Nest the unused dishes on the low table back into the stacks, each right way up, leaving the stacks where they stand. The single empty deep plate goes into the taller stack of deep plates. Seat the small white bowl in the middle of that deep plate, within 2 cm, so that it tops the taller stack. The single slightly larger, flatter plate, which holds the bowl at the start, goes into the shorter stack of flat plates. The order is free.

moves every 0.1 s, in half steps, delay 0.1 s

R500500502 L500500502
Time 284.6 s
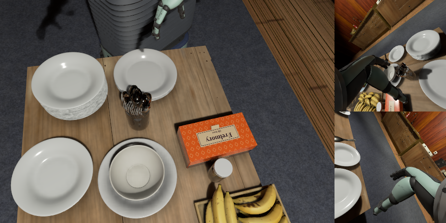C561 R406593381500600500430500429081t513490603i518589604m503590605e379528455 L509601367500600500570500571081t513510603i518411604m503411605e579559433

L498506498500504500500t500494501i500506501m500506500
L494514494500510498500t500489501i500511501m500512500e500516474
L491522485500518496500t500489501i500512501m500512500e499530458
L490530475502522496500t500488500i500511500m500512500e496540446
L493538463504528496500t500489500i500511500m500512500e493550437
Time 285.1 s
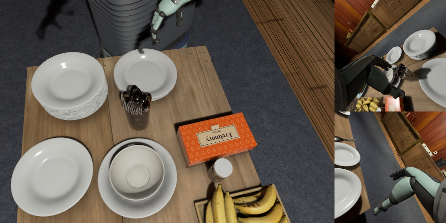C561 R406593381500600500430500429081t513490603i518589604m503590605e379528455 L507607362502600502580497560059t513497605i518425606m504425605e579566425

L496544454504532494500t500488500i500511500m500512500e487542431
L496550444503534492500t500487500i500511500m500512500
L499554438503536492500t500489500i500511500m500512500
L501556434503536492500t500490500m500507500
L504556430501534492500t500497500i500506500m500505500
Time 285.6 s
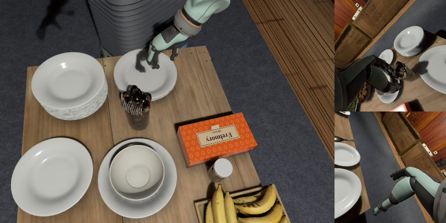C561 R406593381500600500430500429081t513490603i518589604m503590605e379528455 L507620346509599504594490532029t513482605i518440606m504440605e573574404

L502556426499534492500t500497500i500504500m500503500
L498556424501534492500t500497499i500504499
L494552425501534490500t501485496i500511497m500506498
L490546429499536490500t500497499i500503499m500501499
L483540436497536490500t501489497i500507498m500504498
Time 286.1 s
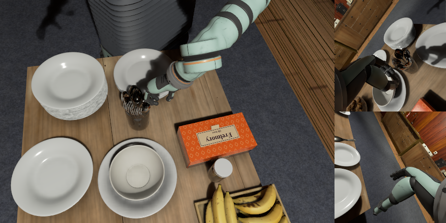C561 R406593380500600500430500429081t513490603i518589604m503590605e379528455 L506635325518598501598482499012t513472603i518450604m504446604e559574382

L478534448497534490500t499506502i500494502m500498501
L473528460495534490500
L468524469495534492500
L464522479497534492500i500498500
L459518489495536490500
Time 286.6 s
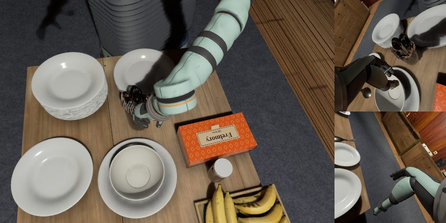C561 R406593380500600500430500429081t513490603i518589604m503590605e379528455 L497643314526596490589472464021t512477605i518444605m504444605e543580369

L456516494495536490500
L458518499495534492500
L459518505493534493500
L461518507493534493500
L461518509495534492500
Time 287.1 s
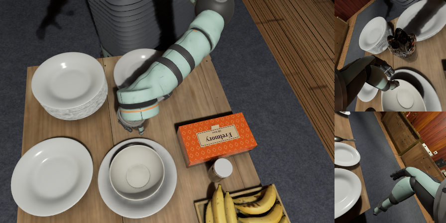C561 R406593381500600500430500429081t513490603i518589604m503590605e379528455 L487648313528593477572463441021t512478605i518444605m504444605e533588364

L461518511493534491500
L461518511493536493500
L463518511492536495500
L465520513492534495500
L465520513490534495500
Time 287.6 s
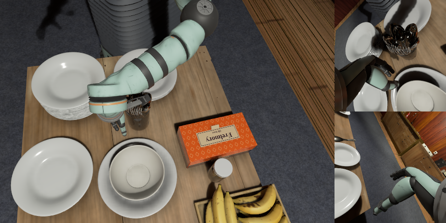C561 R406593381500600500430500429081t513490603i518589604m503590605e379528455 L475654315523589460543454422021t512478605i518444605m504444605e525594362

L467520511490536495500
L469518512490536497500
L469518512492534497500
L469520512492534497500
L471520510490534499500
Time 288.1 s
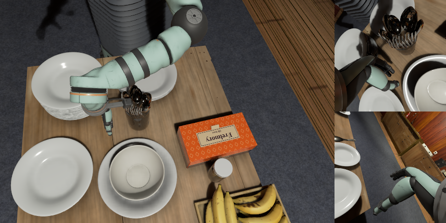C561 R406593381500600500430500429081t513490603i518589604m503590605e379528455 L466659318509584447514446417021t512478605i518444605m504444605e520599363

L473520508490534499500
L473518508490536499500
L473518510490536499500
L475520508490534501500
L475520506490534503500
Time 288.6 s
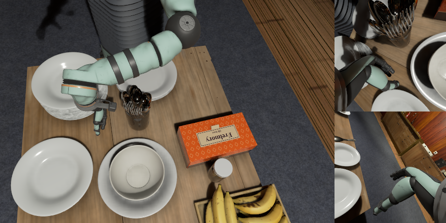C561 R406593381500600500430500429081t513490603i518589604m503590605e379528455 L458664319492579440489439421021t512478605i518444605m504444605e518605364

L478520504490536501500
L478522504490536501500
L478520504492534503500
L480520504492534505500
L484520503492532505500
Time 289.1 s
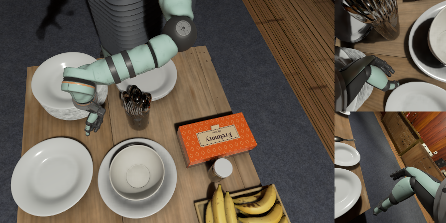C561 R406593381500600500430500429081t513490603i518589604m503590605e379528455 L451670320466573440464431437021t512478605i518444605m504444605e517609366

L488516499492526503500
L490512499494520504500
L494510500496516504500
L496506500498510502500
hold
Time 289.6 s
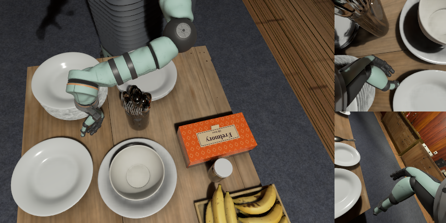C561 R406593381500600500430500429081t513490603i518589604m503590605e379528455 L448672319455570444457428446021t512478605i518444605m504444605e517611368

hold
hold
Le498488494
L500500500500502500500e500462478
L500500502e496444470
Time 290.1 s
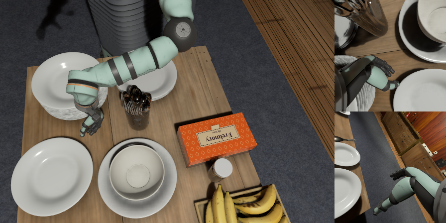C561 R406593381500600500430500429081t513490603i518589604m503590605e379528455 L448672319455569444456428446021t512478605i518444605m504444605e517607366

Le492440469
Le488442473
R500502504 Le486446475
Le482448478
Le480452480
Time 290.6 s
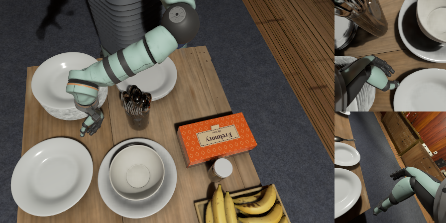C561 R406593381500600500430500429081t513490603i518589604m503590605e379528455 L448672319455569444457428446021t512478605i518444605m504444605e514592359

Le477454484
Le475458486
Le481468490
hold
hold
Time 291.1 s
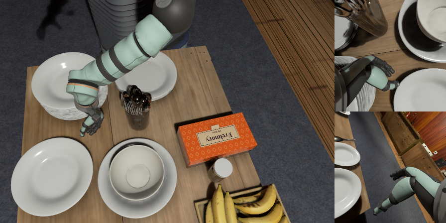C561 R406593381500600500430500429081t513490603i518589604m503590605e379528455 L448672319455569444456428446021t512478605i518444605m504444605e510583356

hold
L489516483500498500500
L479530466500496500500t500498500i500502500m500502500
L476536468t501493499i500503500
L480534474t500497500i500501500
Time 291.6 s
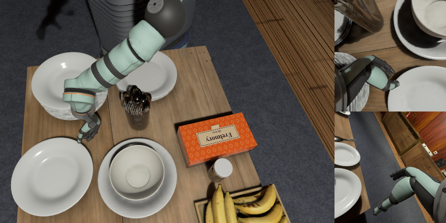C561 R406593381500600500430500429081t513490603i518589604m503590605e379528455 L444679313456570444457428445016t513475604i518446605m504445605e503589356

L480526476t500495500i500505500m500505500
L480518476t500496500
L485512481i500505500m500505500
L491510489t500496500i500505500m500505500
Lt500501500i500505500m500505500
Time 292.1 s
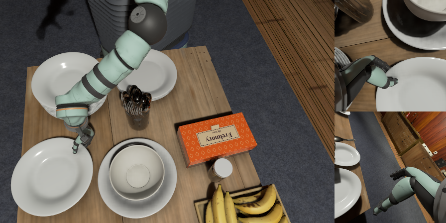C561 R406593381500600500430500429081t513490603i518589604m503590605e379528455 L440683308456570443457428445006t513471605i518452605m504452605e495595358

L498502500i500505500m500505500
Li500505500m500505500
Lt501492498i500504498m500502499
L500500502496500502500t502478492i499512494m500505497
L502498502492500505500t504467483i498520488m501508494
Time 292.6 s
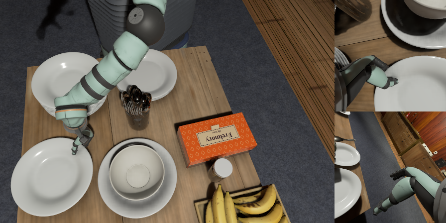C561 R406593381500600500430500429081t513490603i518589604m503590605e379528455 L440683308456569442458427446000t513469604i518457605m504456605e495596358

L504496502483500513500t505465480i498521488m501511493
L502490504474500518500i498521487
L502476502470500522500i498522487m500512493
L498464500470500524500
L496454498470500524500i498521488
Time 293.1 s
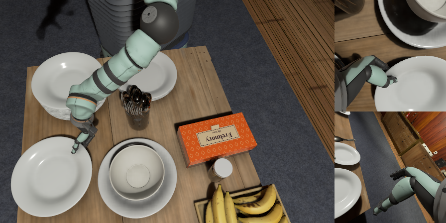C561 R406593381500600500430500429081t513490603i518589604m503590605e379528455 L439677307445543428474410466000t514469604i517458604m504456604e505593357

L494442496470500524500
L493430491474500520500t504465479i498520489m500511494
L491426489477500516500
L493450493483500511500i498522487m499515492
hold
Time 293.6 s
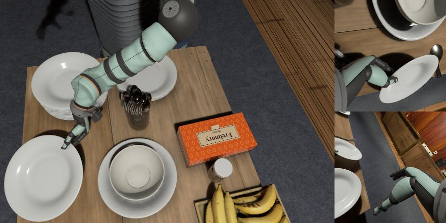C561 R406593381500600500430500429081t513490603i518589604m503590605e379528456 L437662305441523423486403482000t514468604i518456605m507454605e514589358

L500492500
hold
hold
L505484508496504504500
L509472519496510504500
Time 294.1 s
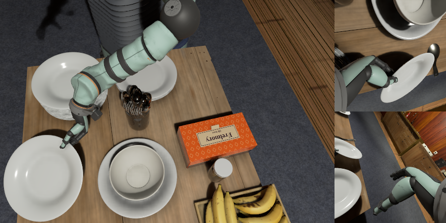C561 R406593380500600500430500429081t513490603i518589604m503590605e379528456 L438660306439523424486403482000t514468604i517455605m506455604e515587358

L510462531496514504500
L513456541494518504500
L516448551494522506500
L519440562494524506500
L520436570494528506500
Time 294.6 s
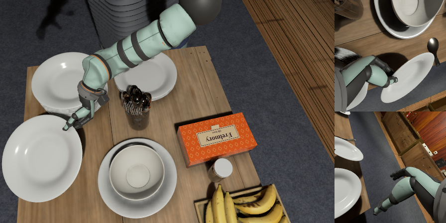C561 R406593381500600500430500429081t513490603i518589604m503590605e379528456 L442648318427520435485402486000t514468604i517455605m506455604e527575360

L520436576496530506500
L520444582496530506500
L521456586496532506500
L525474590495532508500
L525488594495534508500
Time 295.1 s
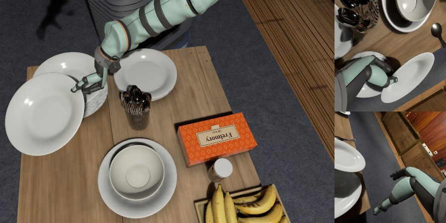C561 R406593381500600500430500429081t513490603i518589604m503590605e379528455 L449635344410517461485401493000t514468604i517455605m506455604e538559367

L525500594495534508500
L523508588497536508500
L520514574497536508500
L515518557497532508500
L507520539499528508500
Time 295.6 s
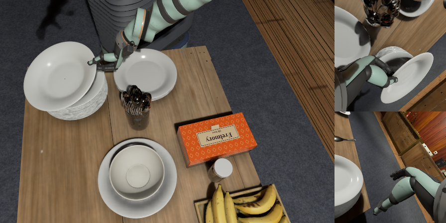C561 R406593381500600500430500429081t513490603i518589604m503590605e379528455 L455638363402513488487401498000t514468604i517455605m506455604e542554370

L502524522500524506500
L499536510498514500500
L496548506498504496500
L492542503499500490500
L492530505499500484500
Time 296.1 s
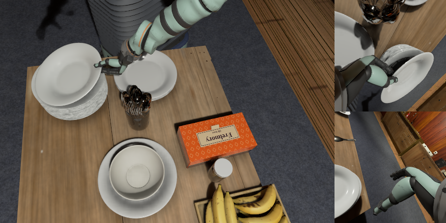C561 R406593380500600500430500429081t513490603i518589604m503590605e379528455 L456648365402518499482402499000t514467604i517456605m506455604e540561367

L492520505498500478500t503467480
L494516504500500472500
L496512502501500468500
L498508502499500464500e459484483
L496506504501500462500t502478489i499516492m499509495e463490485
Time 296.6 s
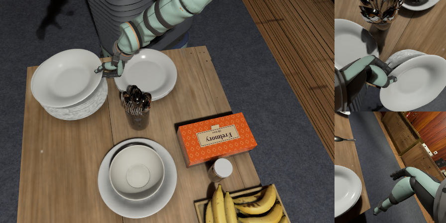C561 R406593381500600500430500429081t513490603i518589604m503590605e379528455 L455654365412548499452412500000t513465603i517455605m506455605e530558362

L496502506501500460500t500495499i500504499m499502499
R500502502 L496500506501500464500t500502501i500500499m500500499
Lt500503500i500500499m500500499
L500500504500498494500t500504500i500500499m501500499
Lt500504500i500500499m500499499
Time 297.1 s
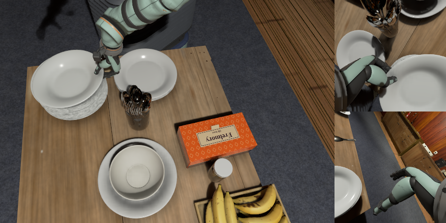C561 R406593381500600500430500429081t513490603i518589604m503590605e379528455 L454654366424565500435424499004t513468603i518451606m506451606e522556359

Lt500505500i500496499m500497499
Lt500505501i500496499m499497499
Lm498497499
hold
Lm498501499
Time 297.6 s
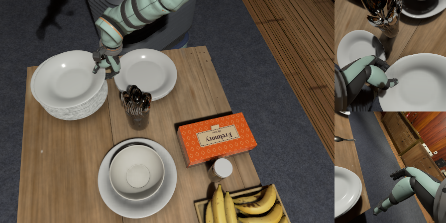C561 R406593381500600500430500429081t513490603i518589604m503590605e379528455 L454654366424565499435424499016t513473604i518445605m504445605e522557359

L502500500500500498500m498502499
L505500492499500492500t500501500i500503499
L507502489499500488500m499503499
L510504495501500490500i500504500m499503500
L516506501m500503500
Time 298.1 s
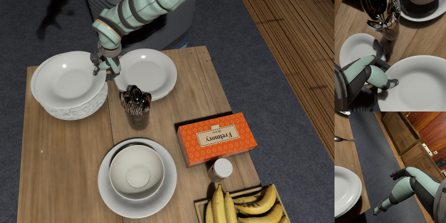C561 R406593381500600500430500429081t513490603i518589604m503590605e379528455 L456655364428570500430428499015t513474604i518447605m502446605e520556359

L516508503
L518508503m501501500
L528498502m501500500e535502513
L530492502i500499500e543502517
L518494503
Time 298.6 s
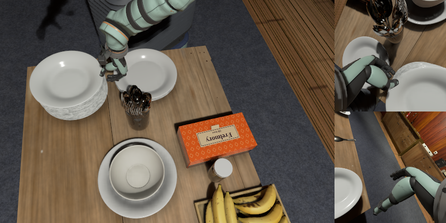C561 R406593381500600500430500429081t513490603i518589604m503590605e379528455 L462655364428570500430428499014t513474604i518449605m503447605e527557361

hold
hold
hold
L506484498500496500500t500504500i500495500m500495500
L514466495498490498500t500506500i500494500m500494500
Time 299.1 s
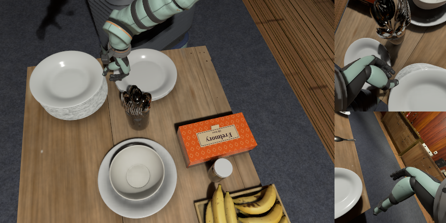C561 R406593380500600500430500429081t513490603i518589604m503590605e379528455 L464652363429570498430429498018t513476604i518445605m503445605e529556362

L521452492498484496500i500494500m500494500
L527440488500480496500
L534430481500474494500
L538424471500472494500
L546432457502472494500
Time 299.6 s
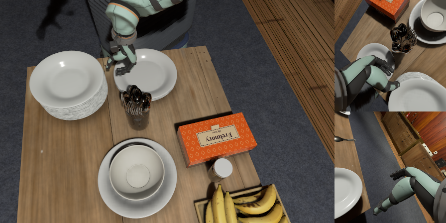C561 R406593381500600500430500429081t513490603i518589604m503590605e379528455 L473634356434573483429432481027t513480604i518441605m503441605e545551374

L551442444502470494500
L552458432502470494500
L554474426502472494500
L554490422500472494500
L552504422500470494500
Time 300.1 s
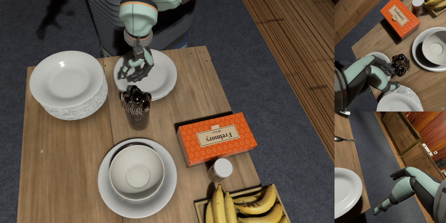C561 R406593381500600500430500429081t513490603i518589604m503590605e379528455 L488626335445577468434437460027t513480604i518441605m503441605e551551380

L548522422502470494500
L544538425502470494500
L538554431502470494500
L531568438502468494500
L522578450502468494500
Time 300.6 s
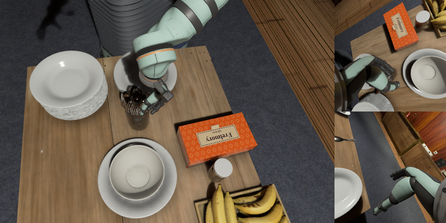C561 R406593381500600500430500429081t513490603i518589604m503590605e379528455 L498638317458581459444441441027t513480604i518441605m503441605e541552371

L513582461502470494500
L506578472502476494500
L502568480502480496500
L501554486500484498500
L503538490500488498500
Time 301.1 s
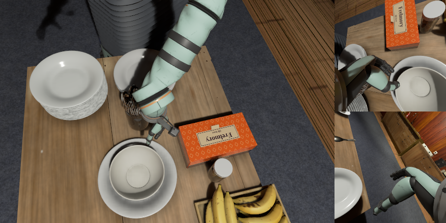C561 R406593380500600500430500429081t513490603i518589604m503590605e379528455 L501658308472584453457445428027t513480604i518441605m503441605e527560361

L500520496
hold
hold
hold
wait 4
L500514502500498500500
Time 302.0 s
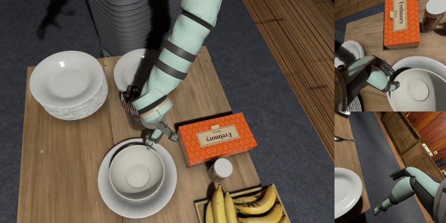C561 R406593381500600500430500429081t513490603i518589604m503590605e379528455 L501660308473584453458446427027t513480604i518441605m503441605e526562360

L500532500t500498500i500503500m500503500
L498544496t500496500i500505500m500505500
L495550492i500505500
L493546491t500496500i500505500m500505500e483544493
L495536492t500497500i500505500m500505500e490540497
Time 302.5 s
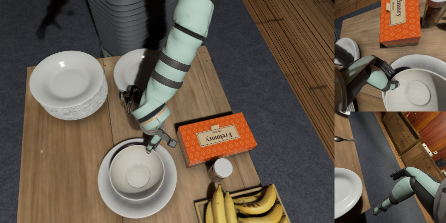C561 R406593380500600500430500429081t513490603i518589604m503590605e379528455 L500671306473584453459446427018t513476604i518446605m503446605e520571357

L496524494t500497500i500505500m500505500e492530499
L496516496t500497500i500499500m500505500
L498510498t500497500i500498500m500505500
Lt500496500m500505500
L500502502t500501500m500505500
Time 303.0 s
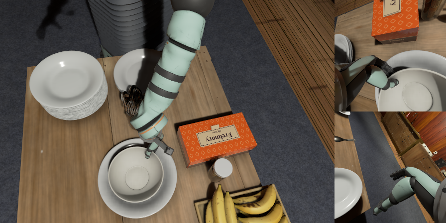C561 R406593381500600500430500429081t513490603i518589604m503590605e379528455 L499675304473584453459446427010t513473604i518447605m503453605e519576357

Lm500505500
Lt501491497i499508498m500503498
Lt502475490i499517493m501506495
Lt505465481i499524488m501510493
L500498502t504469483i499519490m501512493
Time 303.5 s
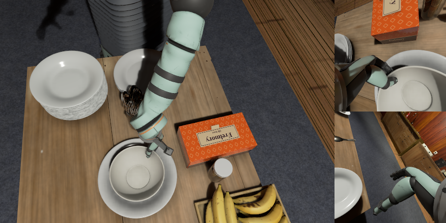C561 R406593381500600500430500429081t513490603i518589604m503590605e379528455 L499676304473584453459446427000t514467603i517454603m504456604e519576357

L502490502498500502500i499517491m500513493e512496503
L502480502496500502500t503472484e522490506
L500466502i499516492e520478506
L500452500e516466505
L498438502
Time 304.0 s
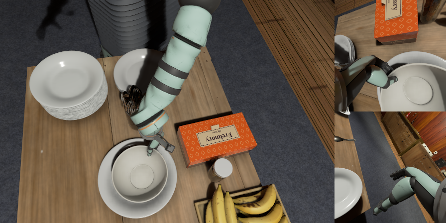C561 R406593380500600500430500429081t513490603i518589604m503590605e379528455 L499667304473583452459445428000t515467603i517455603m506455605e523571358

L500438502
L500462502
L500488502
hold
hold
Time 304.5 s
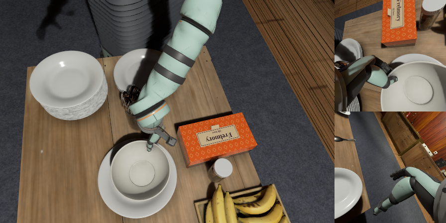C561 R406593380500600500430500429081t513490603i518589604m503590605e379528455 L499660304473583452459445427000t515467603i517455603m506455605e526566360

L498484506498504500500
L493468509498508502500
L487454513498514502500m499514491
L483444517498518500500
L474432518498520500500
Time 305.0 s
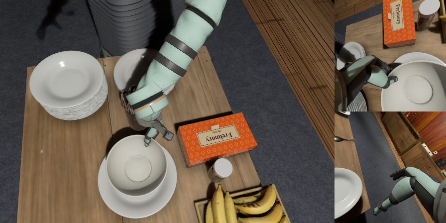C561 R406593381500600500430500429081t513490603i518589604m503590605e379528455 L495649308467583455451444433000t515467603i517455603m503456604e530560362

L468424522498524502500t501471483m501512492
L457422531498528502500
L448430542498530502500
L441446555498528502500
L436464567500528502500
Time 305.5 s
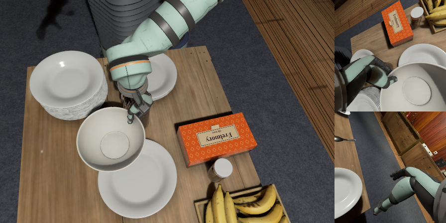C561 R406593381500600500430500429081t513490603i518589604m503590605e379528455 L482631319456582464436443449000t514467603i516455603m502456604e536553366

L436482577500528502500
L437494581498526502500
L441504584500524504500
L441510584500526504500
L443516584500526502500
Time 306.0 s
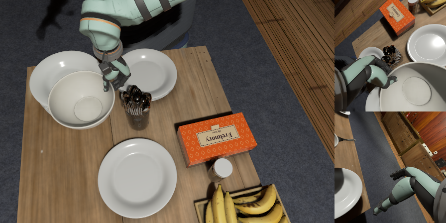C561 R406593381500600500430500429081t513490603i518589604m503590605e379528455 L465631342447581475426442467000t514467603i516455603m502456604e534553365

L443520582500526502500e464510479
L443524582500528504500e458512477
L443526580500530504500t501472484i500517491m502512493e454518476
L448530572500532504500e450524476
L455530561500530504500e449524480
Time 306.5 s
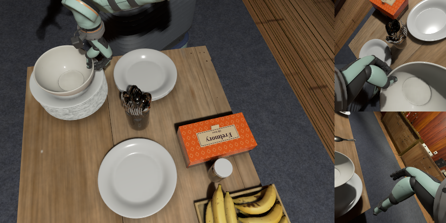C561 R406593381500600500430500429081t513490603i518589604m503590605e379528455 L451638361441580489421440486000t514467603i517455603m503456604e522558359

L469530542500528504500
L480532524500524504500
L491540511
L498544504
L502540500
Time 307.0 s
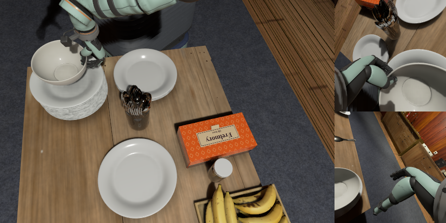C561 R406593380500600500430500429081t513490603i518589604m503590605e380528455 L446648368439579499421439499000t514467603i517455603m503456604e515565356

L502534500500500500500
L502524502
L500516502500500498500t500478489i499513494m501509495
L500508502t500492497i500504498m501503498
Lt500501500i501500500m500499500
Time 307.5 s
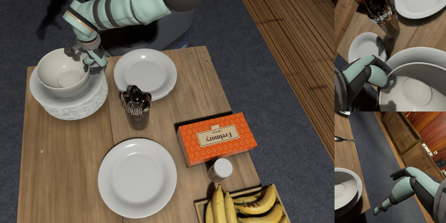C561 R406593381500600500430500429081t513490603i518589604m503590605e380528455 L446655368441580499420441499000t513468603i515454603m503456604e512569355

Lt501501500i503499500m500498500
Lt500502500i501498500m500498500
Lt500502500i500498500m500497500
Lt500503499i500496500m500496500
hold
Lt500503501i500497501m500495501
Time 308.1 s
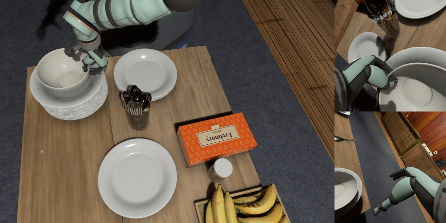C561 R406593381500600500430500429081t513490603i518589604m503590605e380528455 L446655368440580499420440499008t514471603i517450603m503451604e513569355

Lm500495501
Lt499503502i501498502m501496501
Li501498501
hold
Li500499500
hold
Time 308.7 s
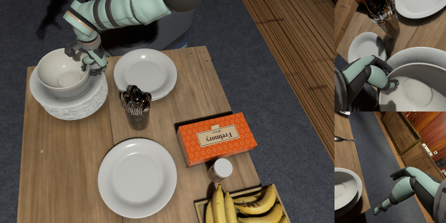C561 R406593381500600500430500429081t513490603i518589604m503590605e380528455 L446655368440580499420440499016t513475605i518447605m504446605e513569355

L502498502
L506486502
L510472503
L518454501
L526444502500498500500t500502500i500498500m500497500
L544460502500488502500
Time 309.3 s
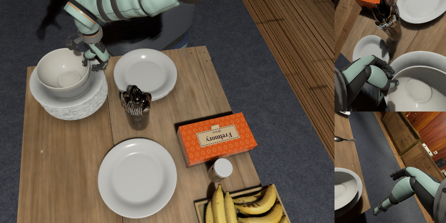C561 R406593381500600500430500429081t513490603i518589604m503590605e380528455 L451644368440580498420440497018t513476605i518445605m504445605e519562357

L562482499500476504500m500498500
L582502501500468504500
L596514504500466504500
L602520502498468504500
L604524500498472504500
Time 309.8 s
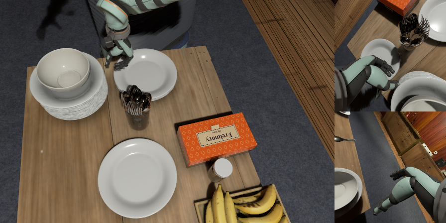C561 R406593381500600500430500429081t513490603i518589604m503590605e380528455 L473645367439577481426437477021t512477605i518444605m504444605e539553368

L603526496498474504500
L599526490498474504500e542470552
L596530480498474504500e533478543
L591534469498472502500e520486528
L580536452498472502500
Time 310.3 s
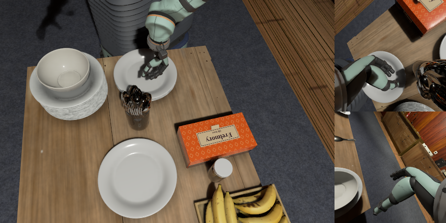C561 R406593381500600500430500429081t513490603i518589604m503590605e379528455 L500653361443574464437433461021t512477605i518444605m504444605e549546380

L567540437498472502500
L546542423498472502500
L525542416496474502500
L507542410496474502500
L499540412496474502500
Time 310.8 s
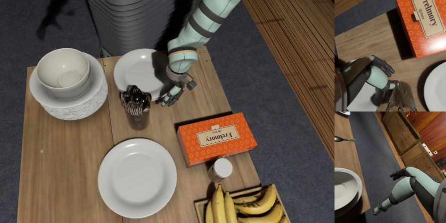C561 R406593381500600500430500429081t513490603i518589604m503590605e379528455 L512665336454572448453430446021t512477605i518444605m504444605e544553373

L492536423496476502500
L489532435496480502500
L492528451498484502500
L497522468498488502500
L499512484
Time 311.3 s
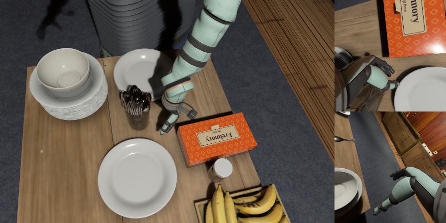C561 R406593381500600500430500429081t513490603i518589604m503590605e379528455 L510673321461570440463428441021t512477605i518444605m504444605e537563365

hold
hold
hold
L493516491
L485532481t500498500i500502500m500502500
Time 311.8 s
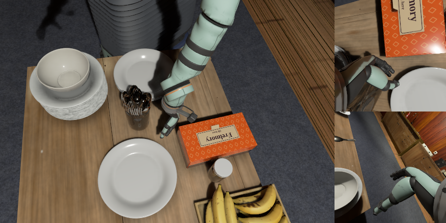C561 R406593381500600500430500429081t513490603i518589604m503590605e379528455 L509675319461570440463428441021t512477605i518444605m504444605e535564364

L484538477t501494499m500501500
L484534475498498500500t500497500i500501500m500502500e467534481
L484526473t500495500i500504500m500505500
L480516472i500504500
L486514479t500496500i500504500m500505500
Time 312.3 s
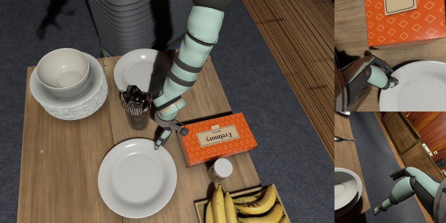C561 R406593381500600500430500429081t513490603i518589604m503590605e379528455 L505683312461569439463428441011t513472605i518448605m504448605e528574360

L493510487t500495500i500505500m500505500
L496506496i500504500m500505500
Lt500496500i500505500m500505500
Lt500495500i500505500m500501500
Lt499500500i500505500
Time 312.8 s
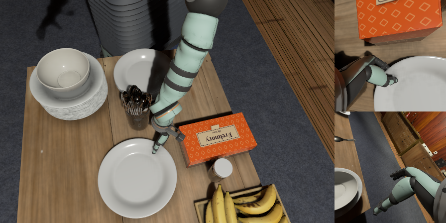C561 R406593381500600500430500429081t513490603i518589604m503590605e379528455 L504684310461569439463428442002t513468605i518454606m503453606e527576360

L500500500498500502500t500493497i500504498m500504498
L502500502492500503500t502478490i499513493m500509496e512500505
L504496502481500509500t505466481i498521488m501513494
L504492504475500516500t506465478i498522487m501513493e514488505
L498486506477500516500m501514492e535496517
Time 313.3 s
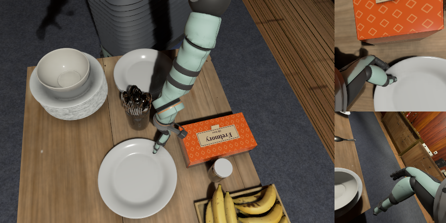C561 R406593380500600500430500429081t513490603i518589604m503590605e379528455 L504683310456556430470417452000t513465604i518455605m506454605e529575361

L496482506479500514500i498522487
L500478500477500512500
L500468500475502514500m502513493
L500454498470502518500
L500440494470500518500
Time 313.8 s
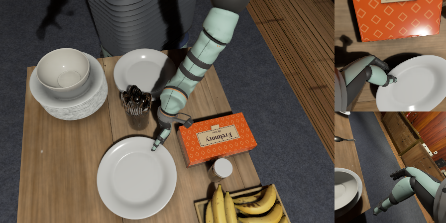C561 R406593380500600500430500429081t513490603i518589604m503590605e379528455 L503674310449533421482406472001t514468605i518456604m504454605e545579370

L501430492473500516500t505464477i498520489
L498442494479500512500
L498472498
hold
L498498500494500502500
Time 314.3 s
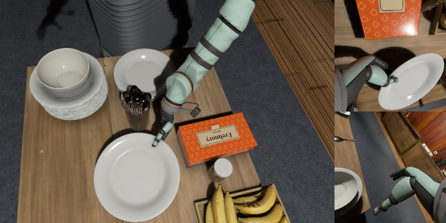C561 R406593380500600500430500429081t513490603i518589604m503590605e379528455 L503665308448523418488403480001t514468605i518455605m505453605e552576376

hold
hold
L502490504
L508474505496502502500
L520460502496504502500
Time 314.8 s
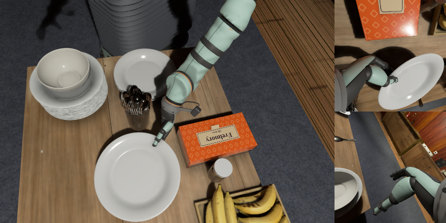C561 R406593380500600500430500429081t513490603i518589604m503590605e379528455 L504661309447523418487403481001t514468605i518455605m505453605e553574376

L535454495496506502500
L555454492496508504500
L575454494496514504500
L592452501494518502500
L601458514494522502500
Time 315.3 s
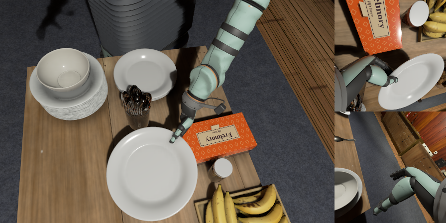C561 R406593380500600500430500429081t513490603i518589604m503590605e379528455 L523649308437524426485403481001t514468605i518455605m505453605e560563384

L604466526494524504500
L602472534494526504500
L597478544496530504500
L592484554496532504500
L583488561496534504500
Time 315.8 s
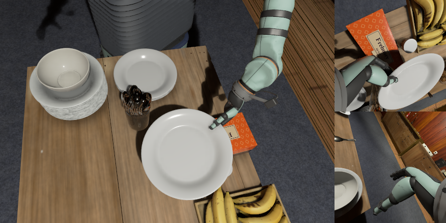C561 R406593380500600500430500429081t513490603i518589604m503590605e379528455 L550644320419525447480403486001t514468605i518455605m505453606e571566399

L575490564496536504500
L563494567496538506500
L551498568496538506500
L537500569498538506500
L525502568498538504500
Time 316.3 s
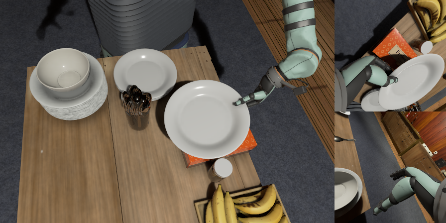C561 R406593380500600500430500429081t513490603i518589604m503590605e379528455 L565643338406524475477403493001t514468605i518455605m505453606e574570405

L511504567498538504500
L499508568498538506500t504463477m499516492
L483510565498538506500
L467512564500538506500
L449516562500538506500e508502523
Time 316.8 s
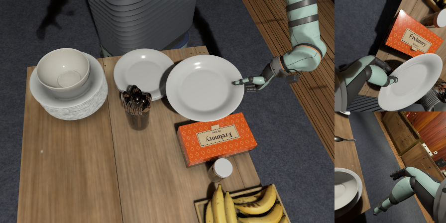C561 R406593380500600500430500429081t513490603i518589604m503590605e379528455 L564645357404525510475403502001t514468605i518455605m504453605e575568408

L433518559500538504500e510504525
L418520552500536504500e508510521
L404522544500534506500e503512508
L395524534502530506500e497510490
L392524525502526504500e494514477
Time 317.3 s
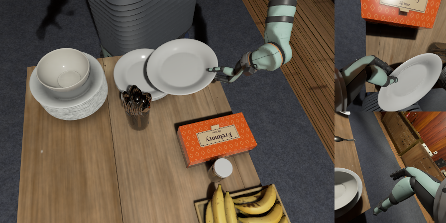C561 R406593381500600500430500429081t513490603i518589604m503590605e379528455 L543652371412525540477403510001t514468605i518455605m504453605e576569412

L392524517502522504500e490518469
L395524512502518506500e485522459
L405526506502514506500
L422528502500510504500
L448532500500506504500
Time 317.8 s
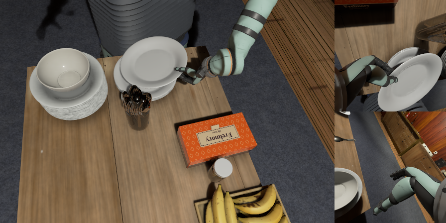C561 R406593380500600500430500429081t513490603i518589604m503590605e379528455 L518659374420526554478403514001t514468605i518455605m504453605e573574403

L474538502500502502500
L490538503500500500500
L496530504498500500500
L498522504493500491500
L498516504487500481500
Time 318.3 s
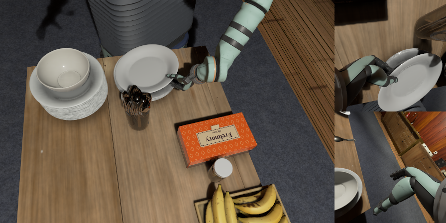C561 R406593380500600500430500429081t513490603i518589604m503590605e379528455 L515670374423535553471406519000t513467604i518456605m504454605e571580400

L496510504482500474500
L496504504480500472500t505465479i498518490m500513493
L496502504480500472500t502482493i499509496m500506497
L496500504480500472500t500501500i500501500m499500500
L496498504487500481500t500502500i500499500m498499500
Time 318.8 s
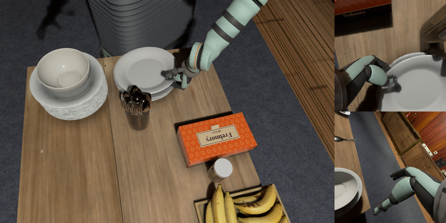C561 R406593380500600500430500429081t513490603i518589604m503590605e379528455 L514672374435561545450421535000t513466604i519454605m505453606e566567391

L496498504495500492500t500503500m499499499
Lt500503500i500499499m500498499
Lt500504500i500499499m500498499
Lt500506500i500496499m500496499
Li499496499
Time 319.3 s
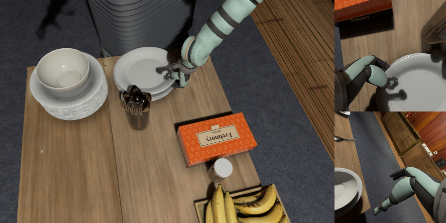C561 R406593381500600500430500429081t513490603i518589604m503590605e379528455 L514672375437565543447424537011t513471604i519448606m504447606e564566389

Lm499499498
hold
Li499501499
L500500500i499502500m500503499
L505500490496500494500m500504499
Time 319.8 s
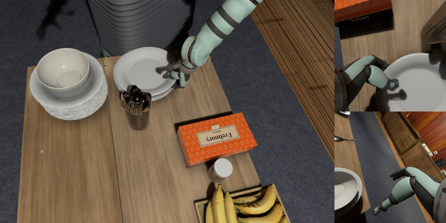C561 R406593381500600500430500429081t513490603i518589604m503590605e379528455 L514672374437565543446424537018t513474604i517444605m503444605e564566389

L511502483493500489500i500503500
L513504483493500491500m500505499
L513506489i500503500
L513508493
L515508493m500503499
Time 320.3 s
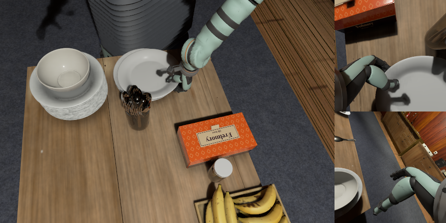C561 R406593381500600500430500429081t513490603i518589604m503590605e379528455 L518673370441569541443428540014t513474604i517447605m503448605e563565388

L521500488
L525492484
L517494489i501500500m500499500
Lm500498501
hold
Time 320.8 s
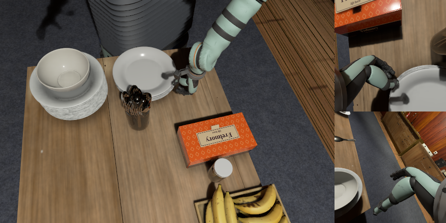C561 R406593381500600500430500429081t513490603i518589604m503590605e379528455 L522672367441570541443428540014t513474604i518448605m503448605e564564389

L500500502
hold
L502498500t500503500i500497500m500497500
L510478495t500508500i500491500m500492500
L519454489t500513500i500486500m500486500e516472529
L525434484t500517500i500483500m500483500e532480555
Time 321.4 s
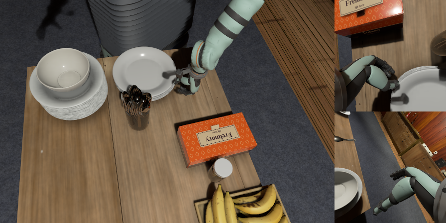C561 R406593380500600500430500429081t513490603i518589604m503590605e379528455 L524667366441570541443428540027t513480604i518440605m503441605e566561392

L532422480t500519500i500482500m500482500e540490571
L534420481t500520500i500482500m500482500e535496567
L532428482t500519499i499485500m500481500e524500552
L523444486t500514499i499490500e517504539
L515462491i500493499e510508525
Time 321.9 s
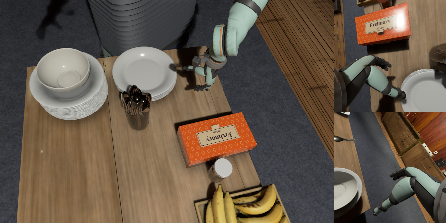C561 R406593381500600500430500429081t513490603i518589604m503590605e379528455 L533646360441570540443428540081t513509604i517414605m503412606e574560408

L506482496i500496499e505506512
L502494500e502502504
hold
hold
hold
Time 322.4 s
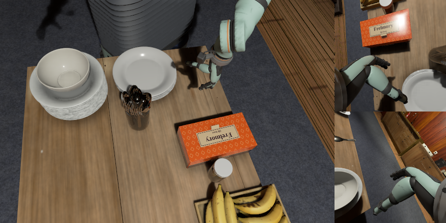C561 R406593381500600500430500429081t513490603i518589604m503590605e379528455 L533645360441570541443428540081t513511603i518412604m503411605e575561410

hold
hold
hold
hold
hold
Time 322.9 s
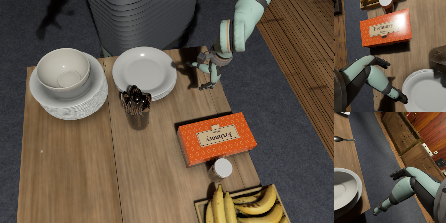C561 R406593381500600500430500429081t513490603i518589604m503590605e379528455 L533645360441570541443428540081t513511603i518412605m503411605e575561410

done
